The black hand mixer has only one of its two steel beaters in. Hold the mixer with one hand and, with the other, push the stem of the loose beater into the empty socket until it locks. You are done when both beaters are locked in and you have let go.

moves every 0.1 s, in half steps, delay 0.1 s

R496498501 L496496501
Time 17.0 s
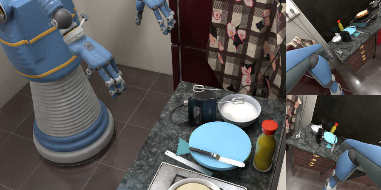C541 R439732547500600500580500439154t526483696i537667699m507668700r478668694e340597613 L492733654500600500420500561153t527517696i537333698m507332700r478331694e447606767

hold
Li502500500m501500500r500517502
R498496499 Li503500500m502500500r500566490
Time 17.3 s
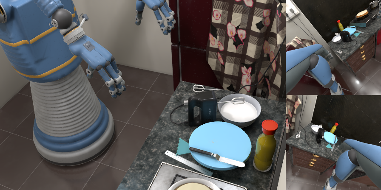C541 R439732547500600500580500439154t526483696i537667699m507668700r478668694e340597613 L492732654500600500420500561153t527517696i537333698m507332700r478332694e447606767

Li504500500m503500500r502594454
L498498499m503500500r503582417
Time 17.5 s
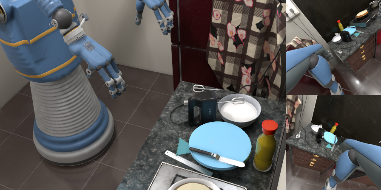C541 R439732547500600500580500439154t526483696i537667699m507668700r478668694e340597613 L492732654500600500420500561153t527517696i539333699m508332700r478375692e447606767

Lr504539425
hold
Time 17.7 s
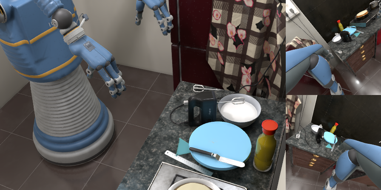C541 R439732547500600500580500439154t526483696i537667699m507668700r478668694e340597613 L492733654500600500420500561153t527517696i541333699m510332700r481434632e447606767

hold
R498498500t500501500i500499500m500499500r500499500 L498498499t500499500i500502501m500501500r500500497
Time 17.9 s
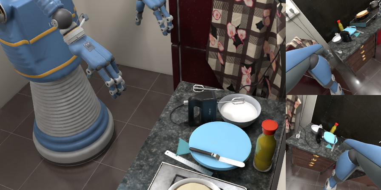C541 R439732547500600500580500439154t526483696i537667699m507668700r478668694e340597613 L492733654500600500420500561153t527518696i541333699m511332700r482436608e447606767

R510500498502504493500t500509502i500491501m500491500r500491500 L505504486501508496500t500491502i500513501m500509500
R524500496505510488500t500511502i500488501m500488500r500488500 L515514471500516492500t500487502i500515501m500512500
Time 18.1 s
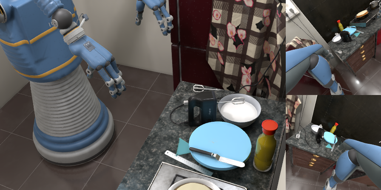C541 R439732547500600500580500439154t526484697i537666699m507667700r478668694e340597613 L492733654500600500421500561153t527518696i541334699m511333700r482436607e447606767

R543502489511516479500t500516501i500486501m500488500r500488500 L526526450501528487500t500486502i501512500m500512500
R557504487514520474500t500512500i500488500m500488500r500488500 L533534438502534485500i501510499m500512500
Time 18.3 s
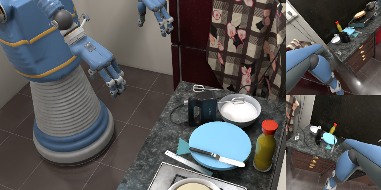C541 R442733547504600502577498437139t527492698i537656700m507658700r478658694e341598612 L494734651502600500424502565138t527509698i541347700m511342700r482436607e448607765

R566506483515522471500t500510500i500489500m500488500r500488500 L536536431504538483500t500495500i500511500m500512500e544542437
R566506485515522471500t500501500i500499500m500498500r500493500 L534534431503538481500i500512500m500512500
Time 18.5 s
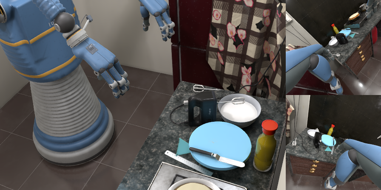C541 R448733546512599506573495432123t527501698i537648700m507651700r478651694e342599609 L498738646507600501432504573124t527501701i542353700m511349700r482436607e451609761

R567504487515522469500t500510501i500494501m500497500r500495500 L531532434501538481500t500498498i500513500m500512500
R567504489513522470500t500501500i500499500 L531530436501538479500t500492499i500512500m500512500
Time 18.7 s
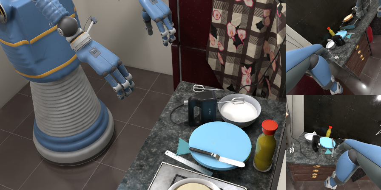C541 R455734544521597509568493427120t527502698i537647700m507648700r478646694e343602605 L502741639512599502441505581117t527501698i542360700m511357700r482436607e454612755

R565506489513524470500t500510500i500493500m500495500 L530530439501540479500t500489500i500512500m500512500
R567506489515524469500t500517500i500490500m500493500 L532532438501540479500t500489500i500512500m500512500
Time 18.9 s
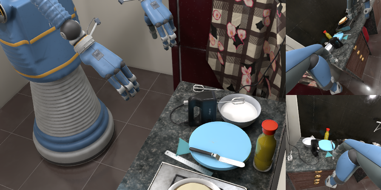C541 R462735543530595512562490422112t527507699i537643700m507647700r478645694e345604602 L505744634518598502452507587104t527496698i542368700m511364700r482436607e456615750

R567508489515524469500t500499500i500501500m500499500 L532534438503538479500t500489500i500512500m500512500
R569508486514524467500t500494499m500499500 L533534436503538479500t500489500i500512500m500512500
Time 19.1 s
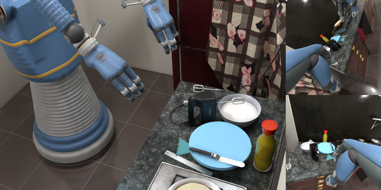C541 R469735542539591513554489417098t527517699i537637700m507643700r478645694e347607599 L508747628524597500464509593090t527489698i542376700m511372700r482436607e458617746

R569508488514522467500m500501500 L534534431503538479500t500489500i500512500m500512500
R567508489515524469500 L538536430503538481500t500489500i500505500m500512500
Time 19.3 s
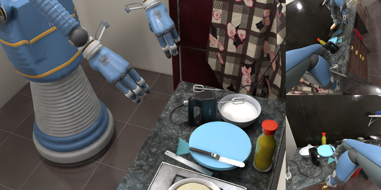C541 R475736541548586514547488413109t527509698i537643700m507644700r478645694e350611596 L511751622530596499475509596075t527482698i542383700m511379700r482436607e460620740

R566506491515522469500 L544540429506538482500t500489500i500504500m500505500
R566508491513522472500 L551542425506536484500t500489500m500504500e467540347
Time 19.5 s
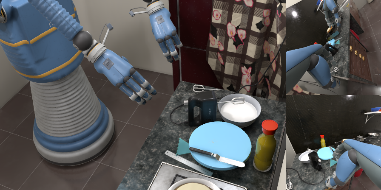C541 R482737540557581514540488409111t527507698i537643700m507643700r478645694e352615592 L515754616534594497487508599063t527476698i542388700m511387700r482436607e460623733

R566508491513522470500 L560544420506532490500t500488500i500502500e458558331
R566508491513522472500 L566546421506526499500t500498500i500502500e465588333
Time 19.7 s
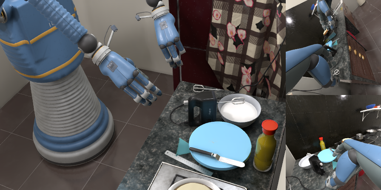C541 R489737539564575513533489406111t527507698i537644700m507643700r478644694e355619590 L520759610537593495499506600055t527469698i542389700m511388700r482436607e456624720

R563508494513522472500 L571544430504514507500t500499500i500501500e478612351
R559506495512520474500 L569538441503502514500t500497500i500501500m500501500e494630380
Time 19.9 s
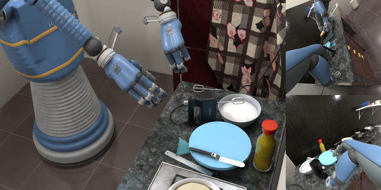C541 R495738538571569512525490404111t527507698i537644700m507643700r478644694e358624588 L526763603536593495507503600051t527466698i542390700m511389700r482436607e452630705

R555508496512518474500 L568532451501494520500t500498500i500499500
R559506497512518474500 L562526461498486525500t500496500i500501500m500502500
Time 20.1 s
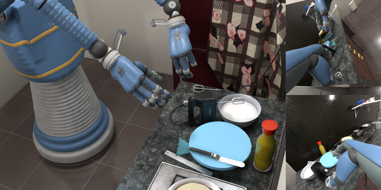C541 R501739537577563510518492402111t527507698i537644700m507643700r478644694e361629587 L533767598530595496507502600049t527465698i542390700m511389700r482436607e450639694

R559506495512518474500 L557522471496482526500t499497500i500499500m501500500
R555506498510518477500 L546518480496482524500
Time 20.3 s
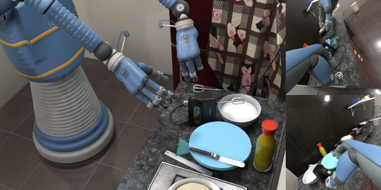C541 R506739536582557507512495401111t527507698i537644700m507643700r478644694e364634585 L538770594521598498503502600048t527464698i542390700m511390700r482436607e452651688

R545504497510516481500 L536514489496484517500m500499500
R533502500506512484500 L523508494495486514500
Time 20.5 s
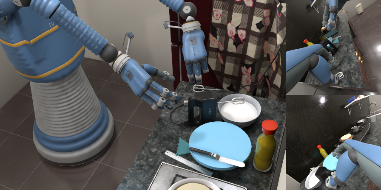C541 R512740535586551505507498400111t527507698i537644700m507643700r478644694e367639585 L542772592513599499498502600046t526462698i542389700m511390700r482436607e455663686

R522500498503508489500 L512504497496490509500
L504500501
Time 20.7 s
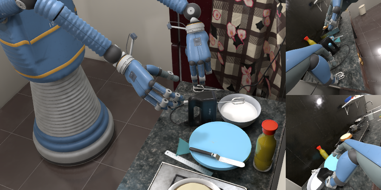C541 R515740535588547502503500400111t527507698i537644700m507643700r478644694e370643586 L544773591508600498494502600046t526461698i542389700m511389700r482436607e457671686

hold
L495498505498498499500
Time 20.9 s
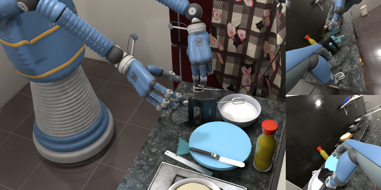C541 R516740535589546501502500400111t527507698i537644700m507643700r478644694e371645586 L544773591506600498493502600046t526461698i542389700m511389700r482436607e459675687

hold
R496496501502500500500
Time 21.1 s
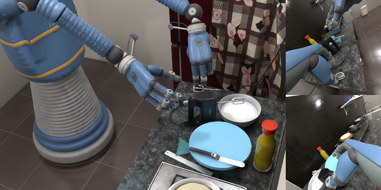C541 R516740535589545502502500400111t527507698i537644700m507643700r478644694e371645586 L544773591507600498492503600046t526461698i542389700m511389700r482436607e459675687

L495494505
R498496500
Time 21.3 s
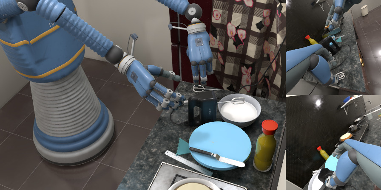C541 R516740535589545502502500400111t527507698i537644700m507643700r478644694e371645586 L544773591507600497492503600046t526461698i542389700m511389700r482436607e459674687

R502500500t500507500i500497499m500495500r500495500 L495498505
R519516501 L495506505
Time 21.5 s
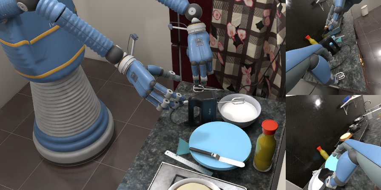C541 R516740535589545502502500400111t527507698i537643700m507643700r478644694e371645585 L545773591507600497492503600046t526461698i542389700m511389700r482436607e459674687

R537536501i500496500m500495500r500495500 L495518505
R562560501t500502500m500499500r500496500 L495530505
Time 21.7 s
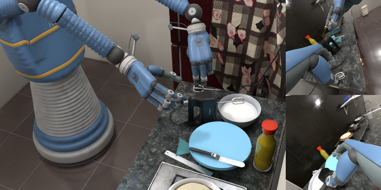C541 R518741535589545502502501400102t527512698i537641699m507639700r478640694e372646586 L545774591507600497492503600046t526461698i542389700m511389700r482436607e459675687

R579574500498500499500t500506501i500496501m500498500 L495538505
R587574502t499500500i501500500m500499500 L493540506
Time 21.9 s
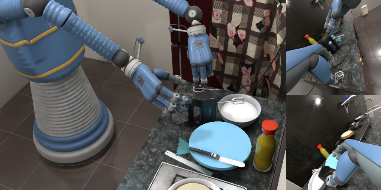C541 R524747535589546503503501400100t527513698i537639700m507638700r478638694e376653587 L545777591507600497492503600046t526461698i542389700m511389700r482436607e459677687

R585564503t500504500i500498500m500498500 L492538508
R573546504t500497500 L493528506
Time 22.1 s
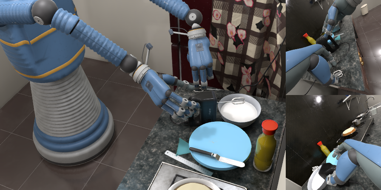C541 R533755534589546503503501400097t526515698i537638700m507638700r478637694e381664589 L545782591507600497492503600046t526461698i542389700m511389700r482436607e459680687

R560534507t500498500 L491522506
R543522507 L491516506
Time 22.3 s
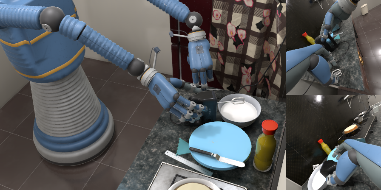C541 R540759534589546504504501400096t527515698i537637700m507637700r478637694e385675593 L545785591507600497492503600046t526461698i542389700m511389700r482436607e460682687

R529514509 L491510506
L491504506
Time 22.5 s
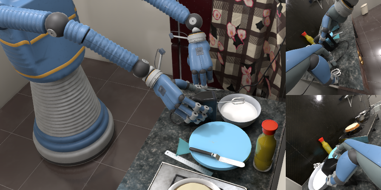C541 R545762535589546503503501400097t526514698i537637700m507637700r478637694e388684596 L545787591507600497492503600046t526461698i542389700m511389700r482436607e460684687

R497498505
R488496503500502500500
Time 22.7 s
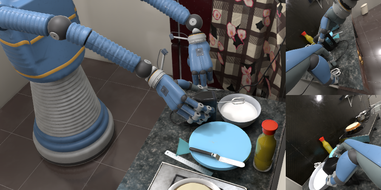C541 R547762535589546503503500400098t526513698i537637700m507637700r478637694e389689598 L545788591507600497492503600046t526461698i542389700m511389700r482436607e460685687

L491492506
hold
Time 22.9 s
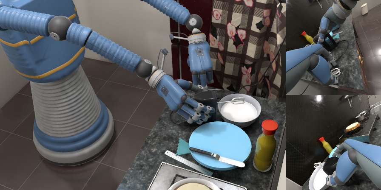C541 R547762535589546502503500400098t526513698i537637700m507637700r478637694e389690598 L545787591507600497492503600046t526461698i542389700m511389700r482436607e460685687

hold
L491496506
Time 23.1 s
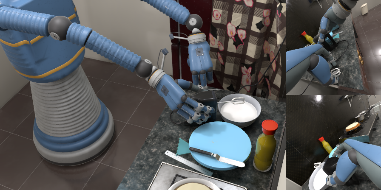C541 R547762535589546502502500400098t526513698i537637700m507637700r478637694e389690598 L545787591507600497492503600046t526461698i542389700m511389700r482436607e460685687

L489500507
L489504507
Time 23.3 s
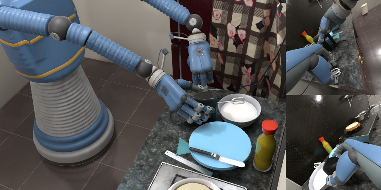C541 R547762535589546502502500400098t526513698i537637700m507637700r478637694e389690598 L545788591507600497492503600046t526461698i542389700m511389700r482436607e460685687

L489508507
L491508506
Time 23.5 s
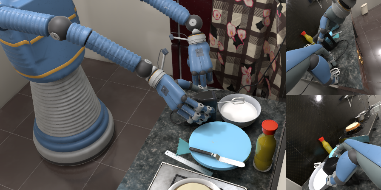C541 R547762535589546502502500400098t526513698i537637700m507637700r478637694e389690598 L545789592507600497492503600046t526461698i542389700m511389700r482436607e460686687

L491508506500498498500
L491508506
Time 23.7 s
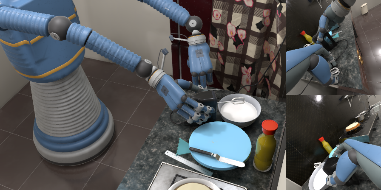C541 R547762535589546502502500400098t526513698i537637700m507637700r478637694e389690598 L545790591507600497492503600046t526462698i542389700m511389700r482436607e460687687

R486492503 L489492507500500498500
hold
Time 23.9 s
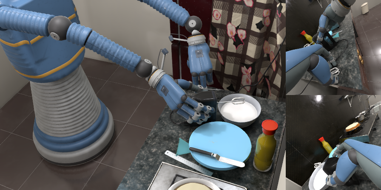C541 R547762535589546502502500400098t526513698i537637700m507637700r478637694e389690598 L545790591507600497491503600046t526461698i542389700m511389700r482436607e460686687

Lt501500500
hold
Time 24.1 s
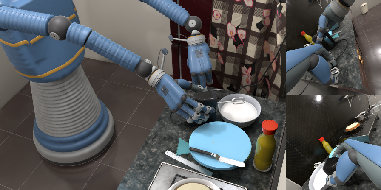C541 R547762535589546502502500400098t526513698i537637700m507637700r478637694e389690598 L545790592508600498492503600046t526461698i542389700m511389700r482436607e460686686

hold
hold
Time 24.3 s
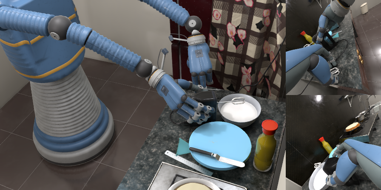C541 R547762535589546502502500400098t526513698i537637700m507637700r478637694e389690598 L545790592508600497492503600046t526461698i542389700m511389700r482436607e460685687

Rt500506500i500495500m500494500r500494500 Lt500494500i500505500m500505500
Rt500512500i500489500m500488500r500488500 L491496506
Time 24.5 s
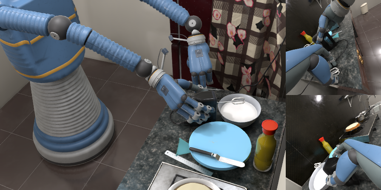C541 R547762535589546502502500400097t526513698i537637700m507636700r478637694e389690598 L545789592508600497492503600046t526461698i542389700m511389700r482436607e460685687

Ri500489500m500488500r500488500 Li500505500m500505500
Rt500511500i500488500m500488500r500488500 Lt500495500i500505500m500505500
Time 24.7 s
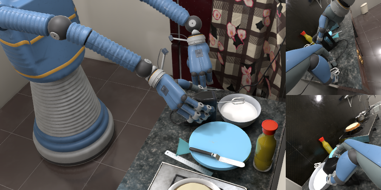C541 R547762535589546502502500400082t526521698i537630700m507628700r478629694e389690598 L545790592508600497492503600037t527456698i542393700m511394700r482436607e460685687

Rt500509500i500488500m500488500r500488500 Lt500495500i500505500m500505500
R486496503t500496500i500487500m500488500r500488500 Li500505500m500505500
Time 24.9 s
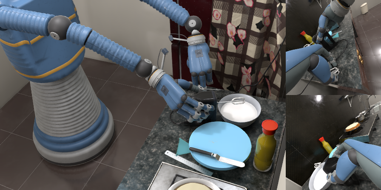C541 R547762535589546502502500400072t527525698i537623700m507622700r478622694e389690598 L545790592508600497492503600032t527454698i542396700m511396700r482436607e460685687

Rt500499500i500500499m500501500r500497500 Lt500495500i500505500m500505500
R486496503t501511498i500500499m500502499 Lt500495500i500505500m500505500
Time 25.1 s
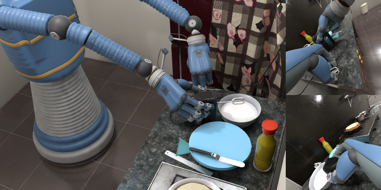C541 R547762535589546502502500400067t526523698i537616700m507616700r478615694e389690598 L545790592508600497492503600026t527451698i542399700m511399700r482436607e460685687

Rt501524496i500497498m500501498r500504500 Lt500495500i500505500m500505500
Rt501525496i500490498m500496498r500499500 Lt499495500i500506500m500505500
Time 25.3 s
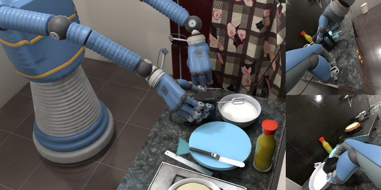C541 R547762535589546502502500400066t527527698i537618699m507619699r478617694e389690598 L545790592508600497492503600020t527448698i542402700m511402700r482436607e460685687

Ri500488498m500494498r500495499 Lt499495500i500506500m500505500
Rt500523496i500483497m500489498 Lt499500500i500506500m500500499
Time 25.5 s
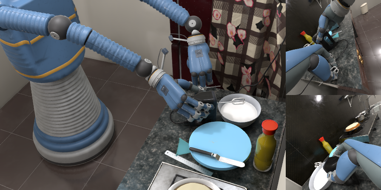C541 R547762535589546502502500400064t528530697i537619699m507619699r478619694e389689598 L545790592508600497492503600016t527446699i542405700m511404700r482436607e460685687

Ri500483498 Lt501492498i499503499m500504498r500500498
Ri500484498 Lt502482494i498506497m500508496r500500495
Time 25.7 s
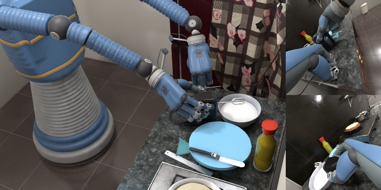C541 R547762535589546502502500400063t527529697i537618699m507618699r478617694e389690598 L545790592508600497492503600015t526447699i542407700m511404700r482436607e460685687

Rm500492499 Lt503472490i498510495m499513494
Lt503474491m499512495r500500495
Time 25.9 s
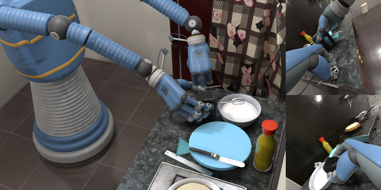C541 R547762535589546502502500400063t527528698i537617700m507617699r478617694e389690598 L545790592508600497492503600012t526444698i541407700m511406699r482436604e460685687

Li498513495m499511495r500500495
Lt504479493
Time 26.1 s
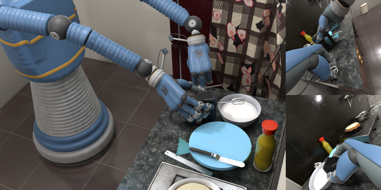C541 R547762535589546502502500400063t527528698i537617700m507617700r478617694e389690598 L545790592508600497492503600008t526441697i542406699m511407699r482436601e460685687

R485494504 Lr500499495
R485492504 L491482506
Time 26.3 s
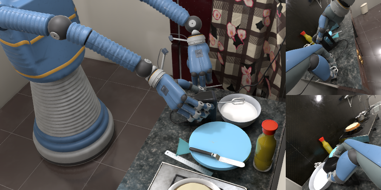C541 R547762535589546502502500400063t527528698i537617700m507617700r478617694e389690598 L545790592508600497492503600008t526441697i542407699m511407699r482436598e460685687

R484486502 L491464506i498513496r500499496
R484476502 L493434504r500499496
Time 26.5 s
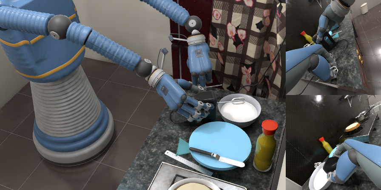C541 R546762535589546502502500400063t527528698i537617700m507617700r478617694e389689598 L545789592507600497492503600008t526441697i542407699m511407699r482435595e460685687

R482466501 L493410504501502498500
R482454501 L492402500502510491500t505478493r500498497
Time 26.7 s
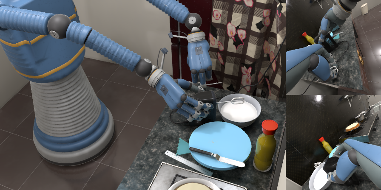C541 R546761535589546502502500400063t526528698i537617700m507617700r478617694e389688598 L545784591508600497492504600008t526441697i542407699m511407699r481434593e459680686

R482448501 L489410497501522481500
R477448500500498502500 L490434492502530475500
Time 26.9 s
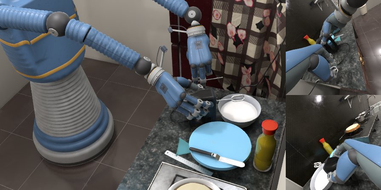C541 R546758535589545502502500400063t526528697i537617700m507618700r478617694e389684598 L545775591510599497495504600008t526441697i542407700m511407699r481433591e458674686

R472454497503496503500 L491456490503534470500r500498499
R465462493505494505500 L493472489503534472500
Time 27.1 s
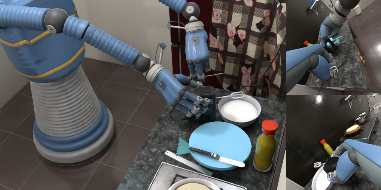C541 R545754535589546502503500400063t526528697i537617700m507618700r478617694e388680597 L545770590519598496506503600008t526441697i542407700m511407699r481432591e456668685

R458472490506492507500t503525496m501492497 L491476490503536472500
R455478487506492507500 L491476490501536473500e507524504
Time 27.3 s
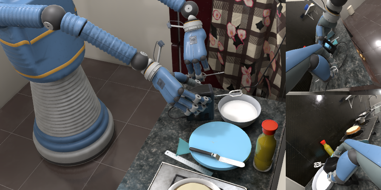C541 R543751535588547505504502400063t526528697i537617700m507618700r478617694e387675595 L545768589527596495516501599008t526441697i542407700m511407699r481431590e455666685

R453480487508490506500 L491474490501534471500
R453482485508490508500 L494474491501534471500
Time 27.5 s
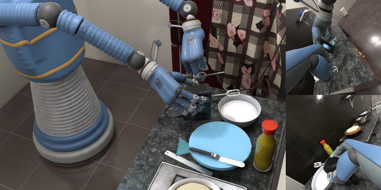C541 R540750534587548508507504400063t526528698i537617700m507617700r478617694e384670592 L545766587535593492528498596008t526441697i542407700m511407699r481431590e454664685

R453484485508488508500 L494476493501534473500
R452488483508490508500 L496476491501536473500
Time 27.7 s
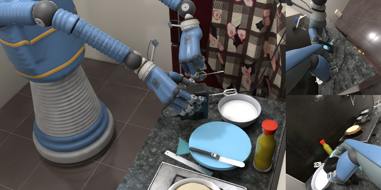C541 R536748533586550512510506401063t526528698i537617700m507618700r478617694e381666589 L545764586542590488537495593008t526441697i542407700m511407699r481431590e453661685

R453490485508490508500 L496476491501534473500
R453492485508490508500 L496478493501534473500
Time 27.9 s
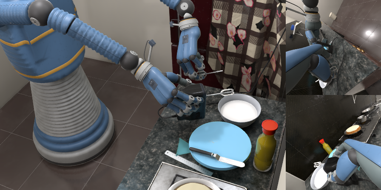C541 R533748532585551515513509401063t526528698i537617700m507618700r478617694e378663586 L545762584548586483547491588008t526441697i542407700m511407699r481431590e453659685

R453492485508490508500 L496476493501534473500
R453492485508490508500 L496476493501534473500
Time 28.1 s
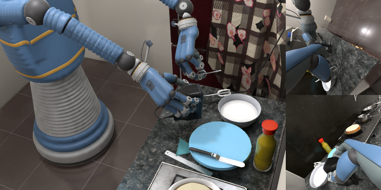C541 R530747531583552519516511402063t526528698i537617700m507618700r478617694e376660583 L546760583554582479555486583008t526441697i542407700m511407699r481431590e452658686

R453494487508490508500 L496478493503534472500
R455492487506490509500 L497480495503534472500
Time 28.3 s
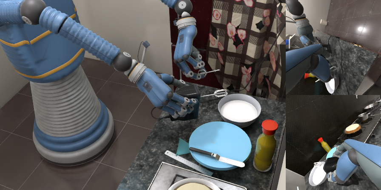C541 R527747530581554523519514403063t526528698i537617700m507618700r478617694e373658580 L546758582558577473562480576008t526441697i542407700m511407699r481431590e452656686

R455492487506490509500 L499482494503536472500e514530505
R456494489506490509500 L499482494501536473500e517532508
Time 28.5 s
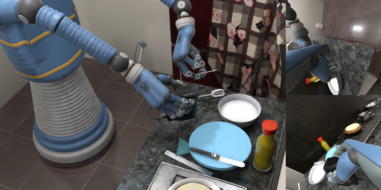C541 R524746528579555527521517404063t526528698i537617700m507618700r478617694e371655579 L546757580561572467568474569008t526441697i542407700m511407699r481431590e452655686

R458490488508490508500 L501488496501534473500e518536506
R457494486508490508500t504525496i499486497 L499494494501534473500e515540502
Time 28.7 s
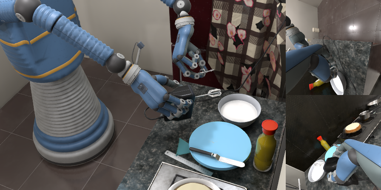C541 R521745528577555531524519405063t526528698i537617700m507618700r478617694e369653578 L546755579564566461572467561008t526441697i542407700m511407699r481431590e453654688

R457492486506490509500 L501496496501534471500t506479493i497514495
R459488484506492509500 L500496494501536471500
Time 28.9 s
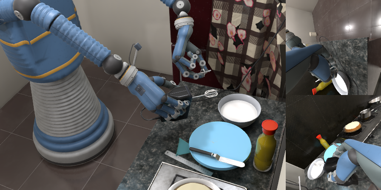C541 R518745527575556535527522406063t526528698i537617700m507618700r478617694e369651578 L547755578565561454575460553008t526441697i542407700m511407699r481431590e453653689

R457490486506492509500 L501496496501536473500
R460490488506492509500 L500496494501534473500
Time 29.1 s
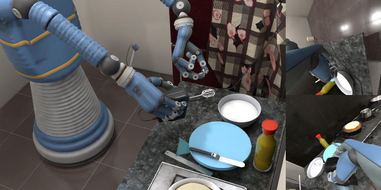C541 R514745526573557538529525408063t526528698i536617699m507618700r478616694e368649578 L547754576565555447576453544008t527441697i541407700m511407699r481431590e454653690

R460488488506490509500 L503498495501534473500
R459488486506490509500 L504496493501534471500
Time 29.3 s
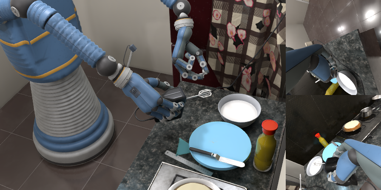C541 R511745525571558541531527409063t526528698i536617699m507618700r478616694e367648578 L547754575563550441576446536008t527441697i541407700m511407699r481431590e455654690

R460488488508490508500 L505496495503534470500
R462490487508490508500 L502494493503534470500
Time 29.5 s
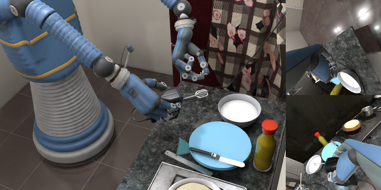C541 R508744524568559545533530411063t526528698i536617699m507618700r478616694e366647578 L548754574561544434574439527008t527441697i541407700m511407699r481431590e456655691

R462490487508490506500 L503496495503534470500
R462490487506490507500 L503498495501534473500
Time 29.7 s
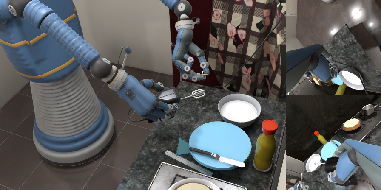C541 R505744523565559548535533412063t526528698i536617699m507618700r478616694e366647577 L548753573557540428571432519008t527441697i541407700m511407699r481431590e457656691

R464488489506492507500 L505498495501534473500
R468486490506492507500t505525496 L507496494501534471500
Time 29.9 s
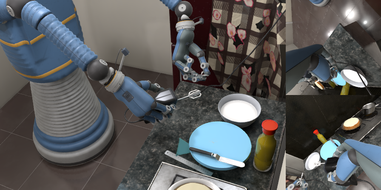C541 R502744522563559551537535414063t526528698i536617699m507618700r478616694e364647576 L548753571552536422567426511008t527441697i541407700m511407699r481431590e458658692

R473488491506494507500 L504494493501534471500
R478490493505494505500 L494492485501534471500
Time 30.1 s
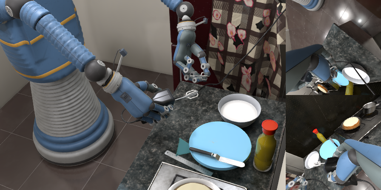C541 R499743521560559554539537416063t526528698i536617699m507618700r478616694e364647575 L549753570546531417560420504008t527441697i541407700m511407699r481431590e459660692

R483492496503496503500 L478490473501532473500
L455486452500524477500
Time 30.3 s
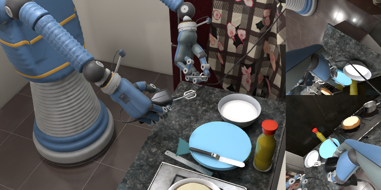C541 R498743520559559556540539417063t527529698i536617699m507618700r478616694e363647574 L548753568540528413553415497008t527441697i541407700m511407699r481431590e460662692

R492492500500498502500 L432484437500514485500
L425484433500506494500
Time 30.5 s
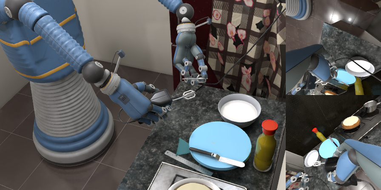C541 R497743520558559556540539417063t527529698i536617699m507618700r478616694e363647574 L544752563534526410547412493008t527441697i541407700m511407699r481431590e459663691

R494492501 L430484437
L449488453
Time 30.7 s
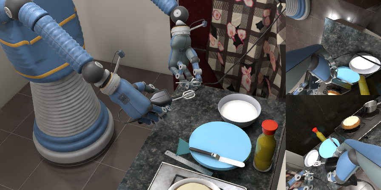C541 R497743520558559557540540418063t527529698i536617699m507618700r478616694e363648574 L537750556533525409545411492008t527441697i541407700m511407699r481431590e455661687

L462492466
L477494483
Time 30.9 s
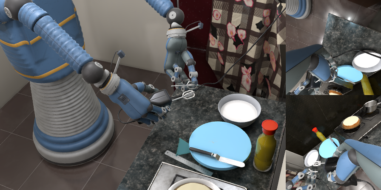C541 R497743520558559557540540418063t527529698i536617699m507618700r478616694e363648574 L533750552534526409545411491008t527441697i541407700m511407699r481431590e452661683

hold
hold
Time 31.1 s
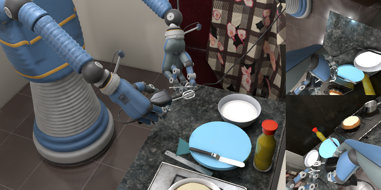C541 R497743520558559557540540418063t527529698i536617699m507618700r478616694e363648574 L531750550534526409545411491008t527441697i541407700m511407699r481431590e450662682

hold
hold
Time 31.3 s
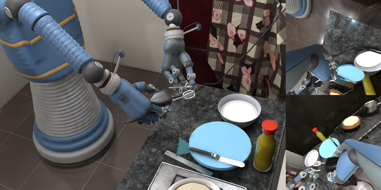C541 R497743520558559556540540417063t527529698i536617699m507618700r478616694e363648574 L531750550534526409545411492008t527441697i541407700m511407699r481431590e450661681

L499494504500500494500
L501492504503500487500
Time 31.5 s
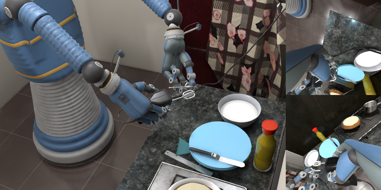C541 R497743520558559556540540417063t527529698i536617699m507618700r478616694e363647574 L531750550533526409545411492008t527441697i541407700m511407699r481431590e450661681

L502488501505500480500
L505488503509500477500
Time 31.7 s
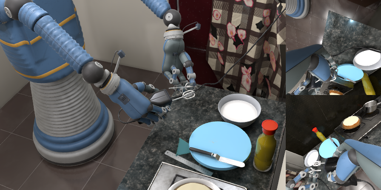C541 R497743520558559556540540417063t527529698i536617699m507618700r478616694e363648574 L531749549534525409541409491008t527441697i541407700m511407699r481431590e449661681

L504488501509500477500
L505490503507500480500
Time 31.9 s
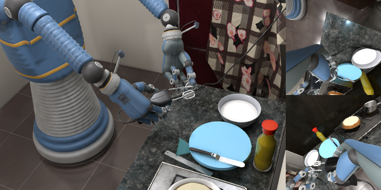C541 R497743520558559557540540418063t527529698i536617699m507618700r478616694e363648574 L532749549536525410534407488008t527441697i541407700m511407699r481431590e447659680

L503492503506500484500
L501492504503498489500
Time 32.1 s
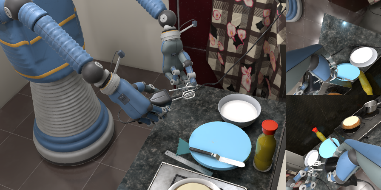C541 R497743520558559557540540418063t527529698i536617699m507618700r478616694e363648574 L532748548537524410528405486008t527441697i541407700m511407699r481431590e444658678

hold
hold
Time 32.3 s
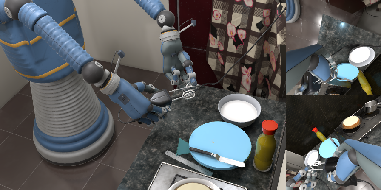C541 R497743520558559557540540418063t527529698i536617699m507618700r478616694e363648574 L533748548538524411525404485008t527441697i541407700m511407699r481431590e443657677

L500496506
L500494506500500500500
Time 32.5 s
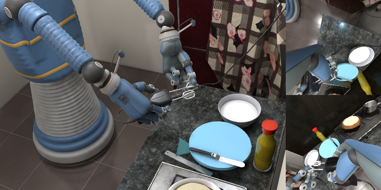C541 R497743520558559557540540417063t527529698i536617699m507618700r478616694e363648574 L533748548539524411525404485008t527441697i541407700m511407699r481431590e442656677

hold
hold
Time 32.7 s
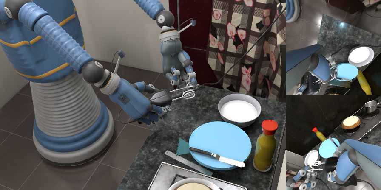C541 R497743520558559556540540417063t527529698i536617699m507618700r478616694e363648574 L533748548539524411525404485008t527441697i541407700m511407699r481431590e442657676

L495494503502500500500
L490492502506500499500
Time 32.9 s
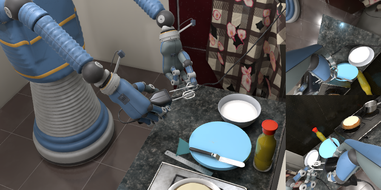C541 R497743520558559556540540417063t527529698i536617699m507618700r478616694e363648574 L533747548539524411525404485008t527441697i541407700m511407699r481431590e442657676

L488492501
L487492499t504479493i498515494m499510496
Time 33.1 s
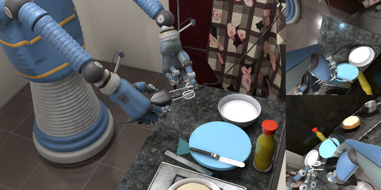C541 R497743520558559556540540417063t527529698i536617699m507618700r478616694e363648574 L532747548538526411525405483008t527441697i541407700m511407699r481431590e441657676

L488494501
L487494499
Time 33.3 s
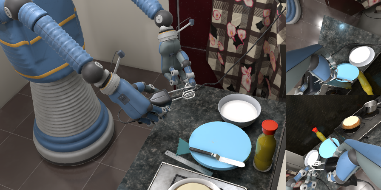C541 R497743520558559556540540417063t527529698i536617699m507618700r478616694e363648574 L531747547539527412524405482008t527441697i542407699m511407699r481431590e440657675

L485494500
L485492500
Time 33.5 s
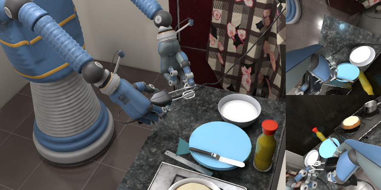C541 R497743520558559557540540417063t527529698i536617699m507618700r478616694e363648574 L530747547539526412524405482008t526441697i542407699m511407699r481431590e439656674

L490494501
hold
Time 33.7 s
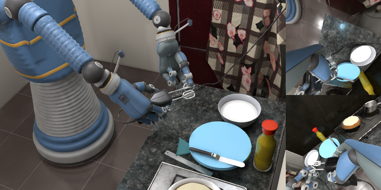C541 R497743520558559557540540418063t527529698i536617699m507618700r478616694e363648574 L529747546539526412524405482008t526442697i542407699m511408699r481431590e438656674

hold
hold
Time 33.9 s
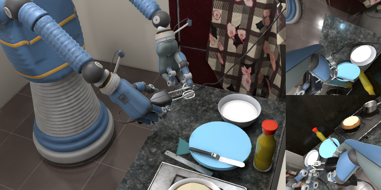C541 R497743520558559556540540417063t527529698i536618699m507618700r478616694e363648574 L529747546539526412524405482008t526442697i542407699m510408699r481431590e438656674

Ri501485497m499491497
L498496507
L493494504
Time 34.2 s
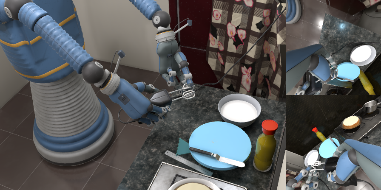C541 R497743520558559556540540417063t527529698i536617699m507618700r478616694e363648574 L529747546539526412524405482008t526442697i542407699m510408699r481431590e438656674

L486494502
L483492496
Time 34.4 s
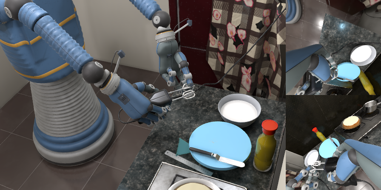C541 R497743520558559556540540417063t527529698i537617699m506618700r478616694e363648574 L529747546539526412524405482008t527442697i542407699m510408699r481431590e438655674

L481492497
L480492495
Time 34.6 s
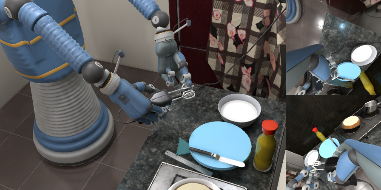C541 R497743520558559556540540417063t527529698i537617699m506618700r478616694e363648574 L527747546539526412524405482008t527442697i542407699m510408699r481431590e437655673

L478494495
L478494493
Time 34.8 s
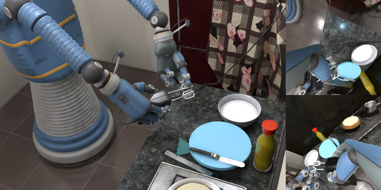C541 R496743520558559557540540418063t526529698i537617699m506618700r478616694e363648574 L526746545539526412524405482008t527442697i542407699m510408699r481431590e436654673

L478492493
L476492494
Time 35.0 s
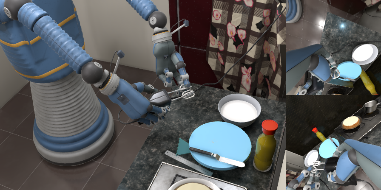C541 R496743520558559557540540418063t526529698i537617699m506618700r478616694e363648573 L525746544539526412524405482008t527442697i542407699m510408699r481431590e435654672

L475492492
L473492491
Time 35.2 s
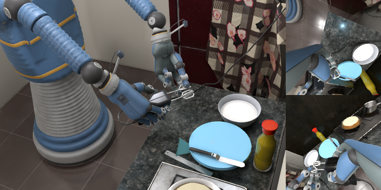C541 R496743519558559557540540418063t525529698i537617699m506618700r478617694e362648573 L524746544539526412524405482008t528442697i542407699m511408699r481431590e434653672

L472490489
hold
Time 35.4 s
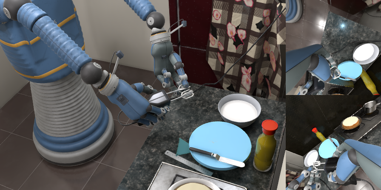C541 R495742519558559557541540418063t524529698i537617699m506618700r478617694e362648573 L523746543539526412524405482008t529442697i543407699m511408699r481431590e434653671

Rt508525496
Rt504525496i500486498m501491498
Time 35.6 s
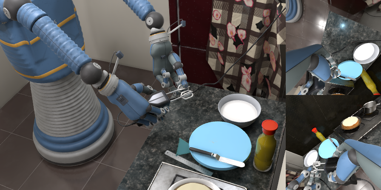C541 R495742519557559557541540418063t524529697i537617699m506618699r478617694e362648573 L522745543539526412524405482008t530442697i542407699m511408699r481431590e433653671

R508494514502502501500
hold
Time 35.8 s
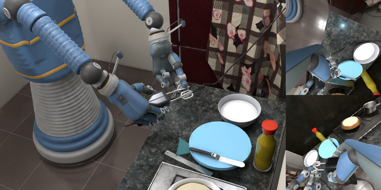C541 R495742519557559557541540418063t524529697i537617699m506618700r478617694e362648573 L522745543539526412524405482008t530442697i542407699m511408699r481431590e433652671

L484496496t500479493
hold
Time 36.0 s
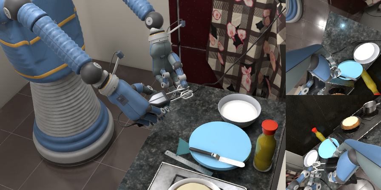C541 R495743519557559557540540418063t522529697i537617699m506619700r478618694e363648573 L522745543539526412524405482008t530442697i542407699m511408699r481431590e433653671

hold
L482496494
L479496491
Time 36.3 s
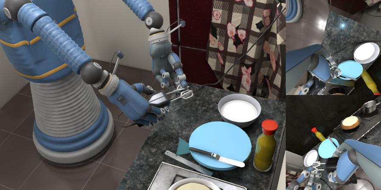C541 R495743519557559557540540418063t522529697i537617699m507619700r478619694e363648573 L521745543539526412524405482008t529442697i542407699m511408699r481431590e433652671

Rt507525496r501496499 L476498488
L476496486
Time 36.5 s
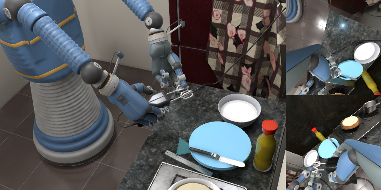C541 R495743519557559557540540418063t522529697i537617699m507619700r478619694e363648573 L521745542539526412524405482008t529442697i542407699m511408699r481431590e432652671

hold
Lt500477492i497511496
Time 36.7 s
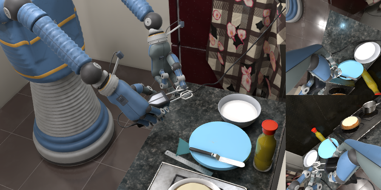C541 R495743518557559557540540418063t522529697i537617699m507619700r478619694e363648573 L520745541539526412524405482008t529442697i542407699m511408699r481431590e432653670

hold
hold
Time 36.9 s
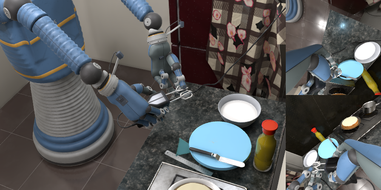C541 R495743518557559557540540418063t522529697i537617699m507619700r478619694e362648573 L520745541539526412524405482008t529441697i542407699m511407699r481431590e432653670

hold
L491498498
L499500502
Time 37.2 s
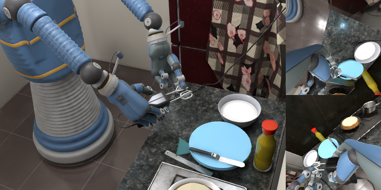C541 R495743518557559557540540418063t522529697i537617699m507619700r478619694e363648573 L520745541539526412524405482008t529441697i542407699m511407699r481431590e432653670

L508500508
L513500511e532548502
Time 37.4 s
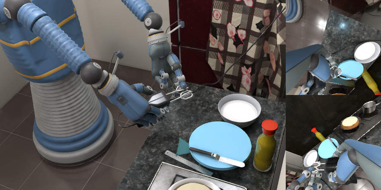C541 R495743518557559557540540418063t522529697i537617700m507619700r478619694e363648573 L521745542539527412524405482008t529441697i542407699m511407699r481431590e432653670

Rt505525496r500497500 L516500514499500502500
L517500516
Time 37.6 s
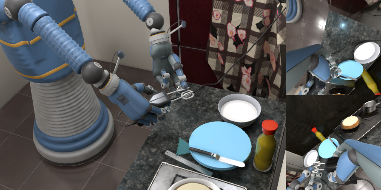C541 R496743519557559557540540418063t524529697i537618700m507619700r478619694e363648574 L522746542538526412524405482008t529441697i542407699m510408699r481431590e434654671

L514500513
Rt502524496r500497499 L509498510
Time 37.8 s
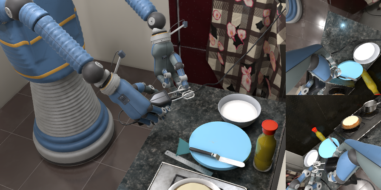C541 R497743520557559557540540418063t525530698i537618700m507619700r478618694e364648574 L523746543538526411524405482008t528441697i542407699m510408699r481431590e436654672

hold
hold
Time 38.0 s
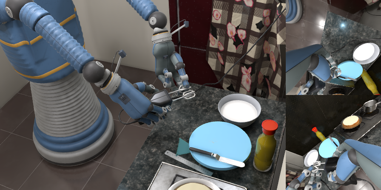C541 R497743520557559556539540417063t525530698i537618700m507619700r478618694e364648575 L524746543537527411525405482008t528441697i542407699m510408699r481431590e436655673

hold
hold
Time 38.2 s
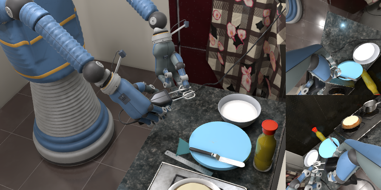C541 R497743520558559556539540417063t525530698i537618700m507619700r478618693e364648575 L524746543537527411525405482008t528441697i541407699m510407699r481431590e436655673

Rt500524495
hold
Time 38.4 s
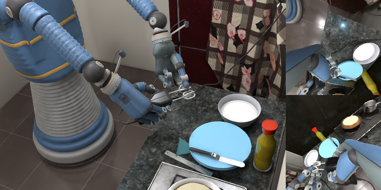C541 R497743520558559556539540417063t525530698i537618700m507619700r478618693e364648575 L524746543537526411525405482008t528441697i541407699m510407699r481431590e436655673

hold
hold
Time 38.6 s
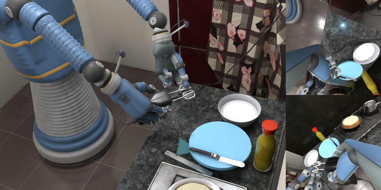C541 R497743520558559556539540417063t524530698i537618700m507619700r478618693e364648575 L524746543537526411525405482008t528441697i541407699m510407699r481431590e436655673

L501496506t502483495i499509498m500508497
L497496505t501494498i500503499m500503499
L495496503t500501500i500499500m500499500
Rt500524495r501497500 L495496503t500502500i500498500m500498500
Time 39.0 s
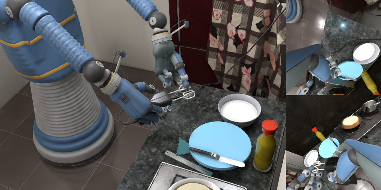C541 R497743520558559556539540417063t524530698i537618700m507619700r478619693e364648575 L524746543538526411525405482009t528442697i542406699m510407699r481431590e436655673

R494490501 L495496503t500502500i500496500m500496500
L496494507t500503500i500496500m500495500
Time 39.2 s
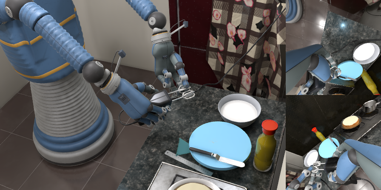C541 R497743520558559556539540417063t523530698i537618700m507619700r478619693e364648574 L524746543538526411525405482012t528444697i542405699m510406699r481431590e436654672

L490490523t500513500i500487500m500486500r500503507
L485484547t499516500m501488500r500505510
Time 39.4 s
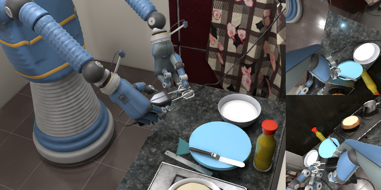C541 R497743520558559556539540417063t522529697i537618700m507619700r478619694e364648574 L523746543538527412525405482016t528446697i542403699m510404699r481431590e435654672

L485476578t499516500i500492500r500503512
R497490503500500500500 L493472601t499505500r500501509
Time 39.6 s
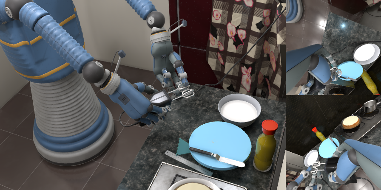C541 R497743520558559557540540418063t521529697i537617700m507619700r478620694e363648574 L522746545539526412524405482034t527455697i542394699m510394699r482434596e435650674

R506492507498504499500 L512472612t500499500r500500506
R522496513495508495500 L533478611r500501504e547468562
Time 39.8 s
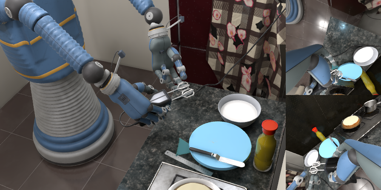C541 R497743520558559557540540418063t521529697i537617700m507619700r478620694e363648574 L521743553539525412524404483044t526462697i542392699m511392699r482435602e435641679

R542502520490514492500 L546484600e548488552
R559504528487518489500 L547488585r500500501e538500534
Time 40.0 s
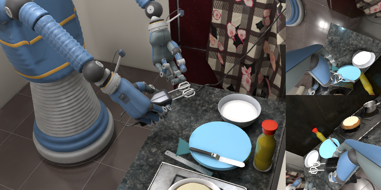C541 R498742521559559555539539416063t521529697i537617700m507619700r478620694e364648575 L523741563539525412524404483042t527459697i542392699m511392699r482435605e438634686

R575506534482524486500 L538490567e525508518
R582506539481528484500 L530490552
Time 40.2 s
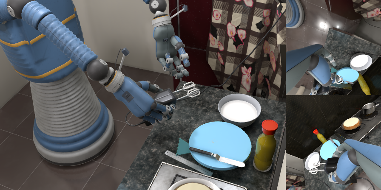C541 R504744522564559550536534413063t521529697i537617700m507619700r478620694e365648577 L527740571539526411524405483041t527459697i542392699m511392699r482436606e442632692

R585510540479530483500 L517492533
R585512540479530483500t504525496
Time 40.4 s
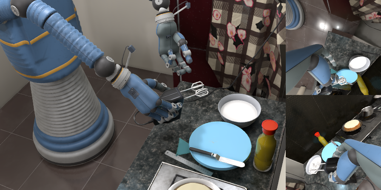C541 R512745525570558541531527409063t521529697i537617700m507619700r478620694e368648579 L530740575538526411525405483041t527459697i542392699m511392699r482435606e443630694

R585512540479530483500
R585514540480528480500e570602546
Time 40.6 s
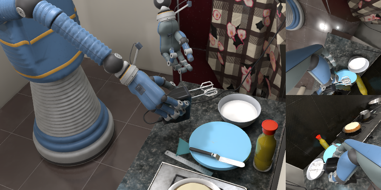C541 R520746527576557530523519405063t521529697i537617700m507619700r478620694e372652582 L531739577538526411525405482041t527459697i542392699m511392699r482435606e444630695

R587516542480528480500
R583522541480528480500
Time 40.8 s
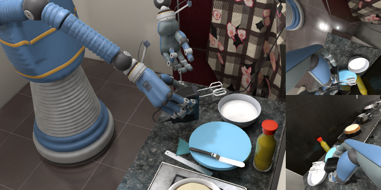C541 R529747530581555520516512402063t521529697i537617700m507619700r478620694e377658586 L531740577538526411525405482041t527459697i542392699m511392699r482435606e444630695

R567536536486522485500
R547548529489514488500
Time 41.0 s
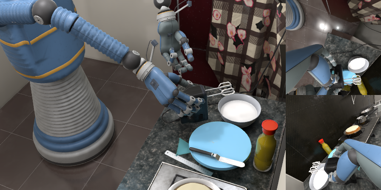C541 R537750532585551510508506401063t521529697i537617700m507619700r478619694e383667592 L531740577538526411525405482041t527459697i542392699m511392699r482435606e443630695

R522552515494508493500 L499496502
R508546506 L496496501
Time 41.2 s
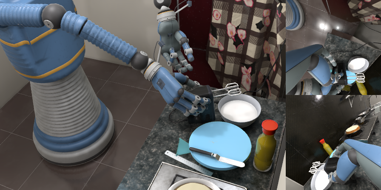C541 R543754535587549504503502400063t521529697i537617700m507619700r478619694e388677597 L531740577538526412525405482041t527459697i542392699m511392699r482435606e443630695

R499530502t505525496r500496499
R493516504
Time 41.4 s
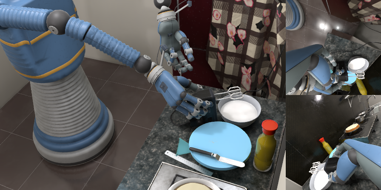C541 R546759535588548502502501400063t522529697i537617700m507619700r478619694e389685599 L532740577538526412525405482041t527459697i542392699m511392699r482435606e443630695

R489510507
hold
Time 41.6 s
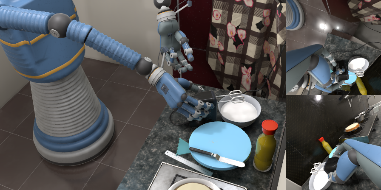C541 R546761535588547502502501400063t523529698i537617700m507618700r478618693e390688599 L531739577538526411525405482041t527459697i542392699m511392699r482435606e443630695

hold
hold
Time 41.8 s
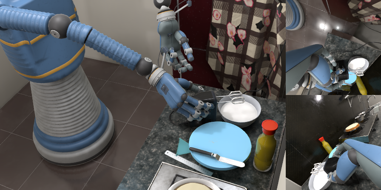C541 R547761535588547502502500400063t524528698i537617700m507618700r478618693e390689600 L531739578538526411525405482041t527459697i542392699m511392699r482435606e443630695

Rt500526495m501492498r500498500 L498496500
hold
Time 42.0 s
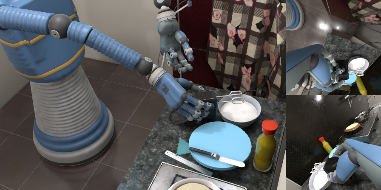C541 R547761535588547502502500400063t525528698i537617700m507618699r478618693e390689600 L531740578538526411525405482041t527459697i542392699m511392699r482435606e443630695

hold
L496494501
L494492501
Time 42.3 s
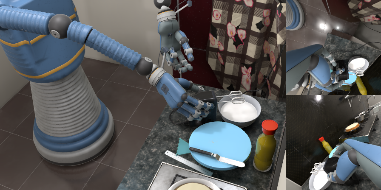C541 R547761535588547502502500400063t525528698i537617700m507618699r478618693e390689600 L531739578538526411525405482041t527459697i542392699m511392699r482435606e443630695

hold
hold
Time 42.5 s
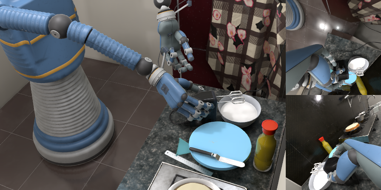C541 R547761535588547502502500400063t525528698i538617700m507618699r478618693e390689600 L531739578538526411525405482041t527459697i542392699m511392699r482435606e443630695

hold
hold
Rt499526495
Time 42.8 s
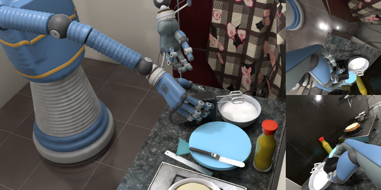C541 R547761535588547502502501400063t525528698i538617700m507618699r478618693e390689600 L531739578538526411525405482041t527459697i542392699m511392699r482435606e443630695

R486494503500500502500
hold
hold
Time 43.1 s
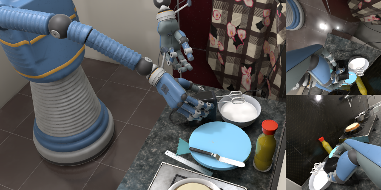C541 R547761535588548502502501400063t524528698i537617700m507618699r478618693e390689600 L531739578538526411525405482041t527459697i542392699m511392699r482435606e443630695

hold
hold
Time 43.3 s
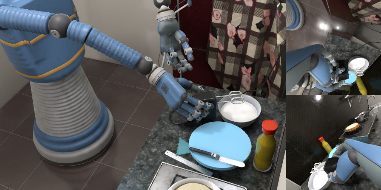C541 R546761535587548502502501400063t524528698i537617700m507618699r478618694e390688600 L531739578538526411525405482041t527459697i542392699m511392699r482435606e443630695

R488498503499500496500t499516498i500492499m500495499r500498500
Rt500503500i500499500m500499500r500499500
Rt500499500i500501500m500501500r500501500
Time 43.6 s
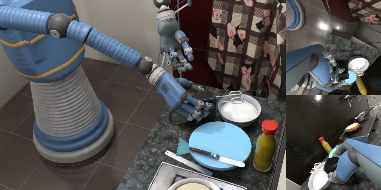C541 R546761535588548502502501400063t524528698i537617700m507618700r478618694e390688600 L531739578538526411525405482041t527459697i542392699m511392699r482435606e443630695

Rt500498500i500502500m500503500r500503500
Rt500497500i500504500m500504500r500505500
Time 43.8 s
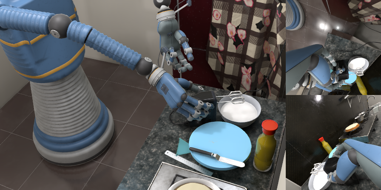C541 R546761535588547501501500400066t524527698i538618700m507619700r478618694e390689600 L531739578538526411525405482041t527459697i542392699m511392699r482435606e443630695

Rt500495500i500508500m500507500r500507500
Rt501487500i500515500m500513500r500514500
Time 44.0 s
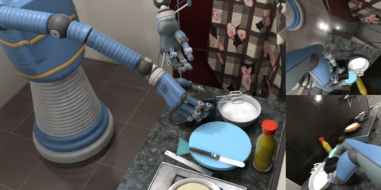C541 R546762535588547502502500400069t524525698i538619700m507621700r478621694e390689600 L531739578538526411525405482041t527459697i542392699m511392699r482435606e443630695

Rt502489500i499514500m500513500r500513500
Rt502493500
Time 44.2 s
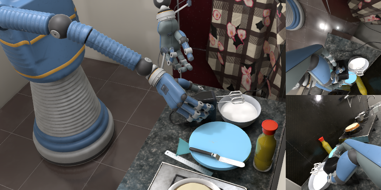C541 R546762535588547502502500400080t524521698i538626700m507627700r478627694e390689600 L531739578538526411525405482041t527459697i542392699m511392699r482435606e443630695

hold
Rt501500500
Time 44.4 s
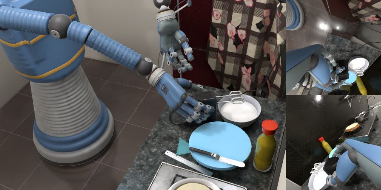C541 R546762535588547501502500400095t525514698i537635700m507635700r478635694e390689600 L531739578538526411525405482041t527459697i542392699m511392699r482435606e443630695

hold
R486496503
R476494502501500498500
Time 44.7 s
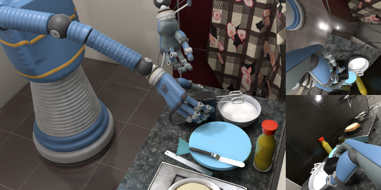C541 R546762535588547502502500400096t526514698i537635700m507636700r478636694e390689600 L531739578538526411525405482041t527459697i542392699m511392699r482435606e443630695

R461488500
R441474497500500498500
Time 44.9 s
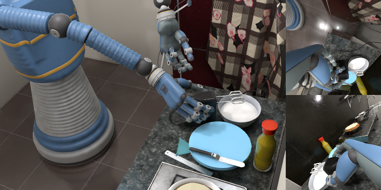C541 R545762535589547502501501400096t526514698i537635700m507636700r478636694e390688600 L531739578538526411525405482041t527459697i542392699m511392699r482435606e443630695

R429458496
R418446496
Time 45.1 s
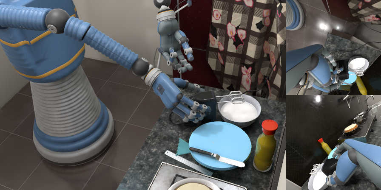C541 R541759535589545501501500400096t526514698i537635700m507636700r478636694e389681598 L531739578538526411525405482041t527459697i542392699m511392699r482435606e443630695

R414440495
R415436497502498501500
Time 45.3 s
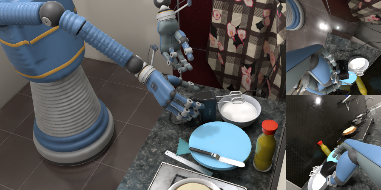C541 R534755535589545501501499400096t526514698i537635700m507636700r478636694e386671596 L531739578538526411525405482041t527459697i542392699m511392699r482435606e443630695

R418434496
R429438498
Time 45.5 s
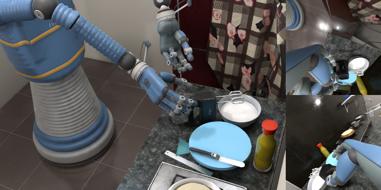C541 R527749535589545500501500400096t526514698i537635700m507636700r478636694e382660593 L531739578538526411525405482041t527459697i542392699m511392699r482435606e443630695

R442446498
R454456499
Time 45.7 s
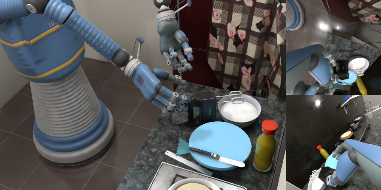C541 R520744535589545501501500400096t526514698i537635700m507636700r478636694e377652591 L531739578538526411525405482041t527459697i542392699m511392699r482435606e443630695

R467466498
hold
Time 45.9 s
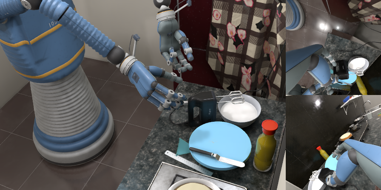C541 R517741535589545501501500400096t526514698i537635700m507636700r478636694e374646590 L531739578538526411525405482041t527459697i542392699m511392699r482435606e443630695

R492490500
hold
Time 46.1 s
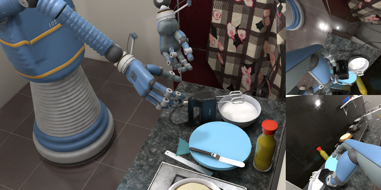C541 R515739535589546502502500400096t526514698i537635700m507636700r478636694e372643589 L531739577538526411525405482041t527459697i542392699m511392699r482435606e443630695

hold
R496496501
hold
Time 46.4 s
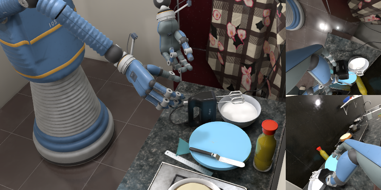C541 R515739534589546502502500400096t526514698i537635700m507636700r478636694e372643589 L531739577538526411525405482041t527459697i542392699m511392699r482435606e443630695

hold
R494494501
R494492501
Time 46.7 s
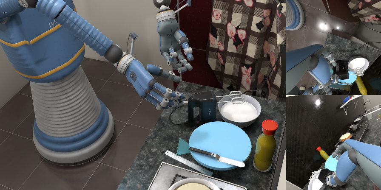C541 R515739534589546502502500400096t526514698i537635700m507636700r478636694e372643589 L531739577538526411525405482041t527459697i542392699m511392699r482435606e443630695

hold
hold
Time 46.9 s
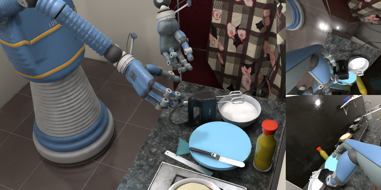C541 R515739535589546502502501400096t526514698i537635700m507636700r478636694e372643589 L531739577538526411525405482041t527459697i542392699m511392699r482435606e443630695

hold
hold
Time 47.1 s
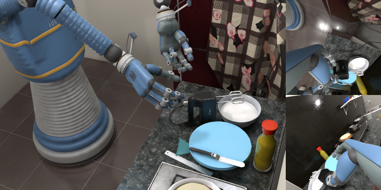C541 R515739535589546502502501400096t526514698i537635700m507636700r478636694e372643589 L531739578538526411525405482041t527459697i542392699m511392699r482435606e443630695

hold
hold
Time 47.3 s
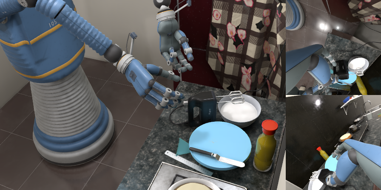C541 R515739535589546502502500400096t526514698i537635700m507636700r478636694e372643589 L531739578538526411525405482041t527459697i542392699m511392699r482435606e443630695

hold
hold
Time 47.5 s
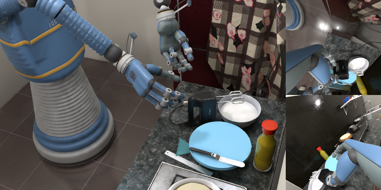C541 R515739535589546502502500400096t526514698i537635700m507636700r478636694e372643589 L531739578538526411525405482041t527459697i542392699m511392699r482435606e443630695

hold
hold
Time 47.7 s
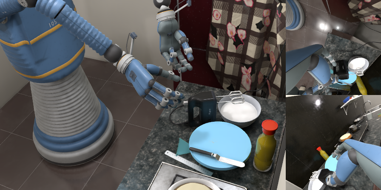C541 R515739535589546502502500400096t526514698i537635700m507636700r478636694e372643589 L531739578538526411525405482041t527459697i542392699m511392699r482435606e443630695

done
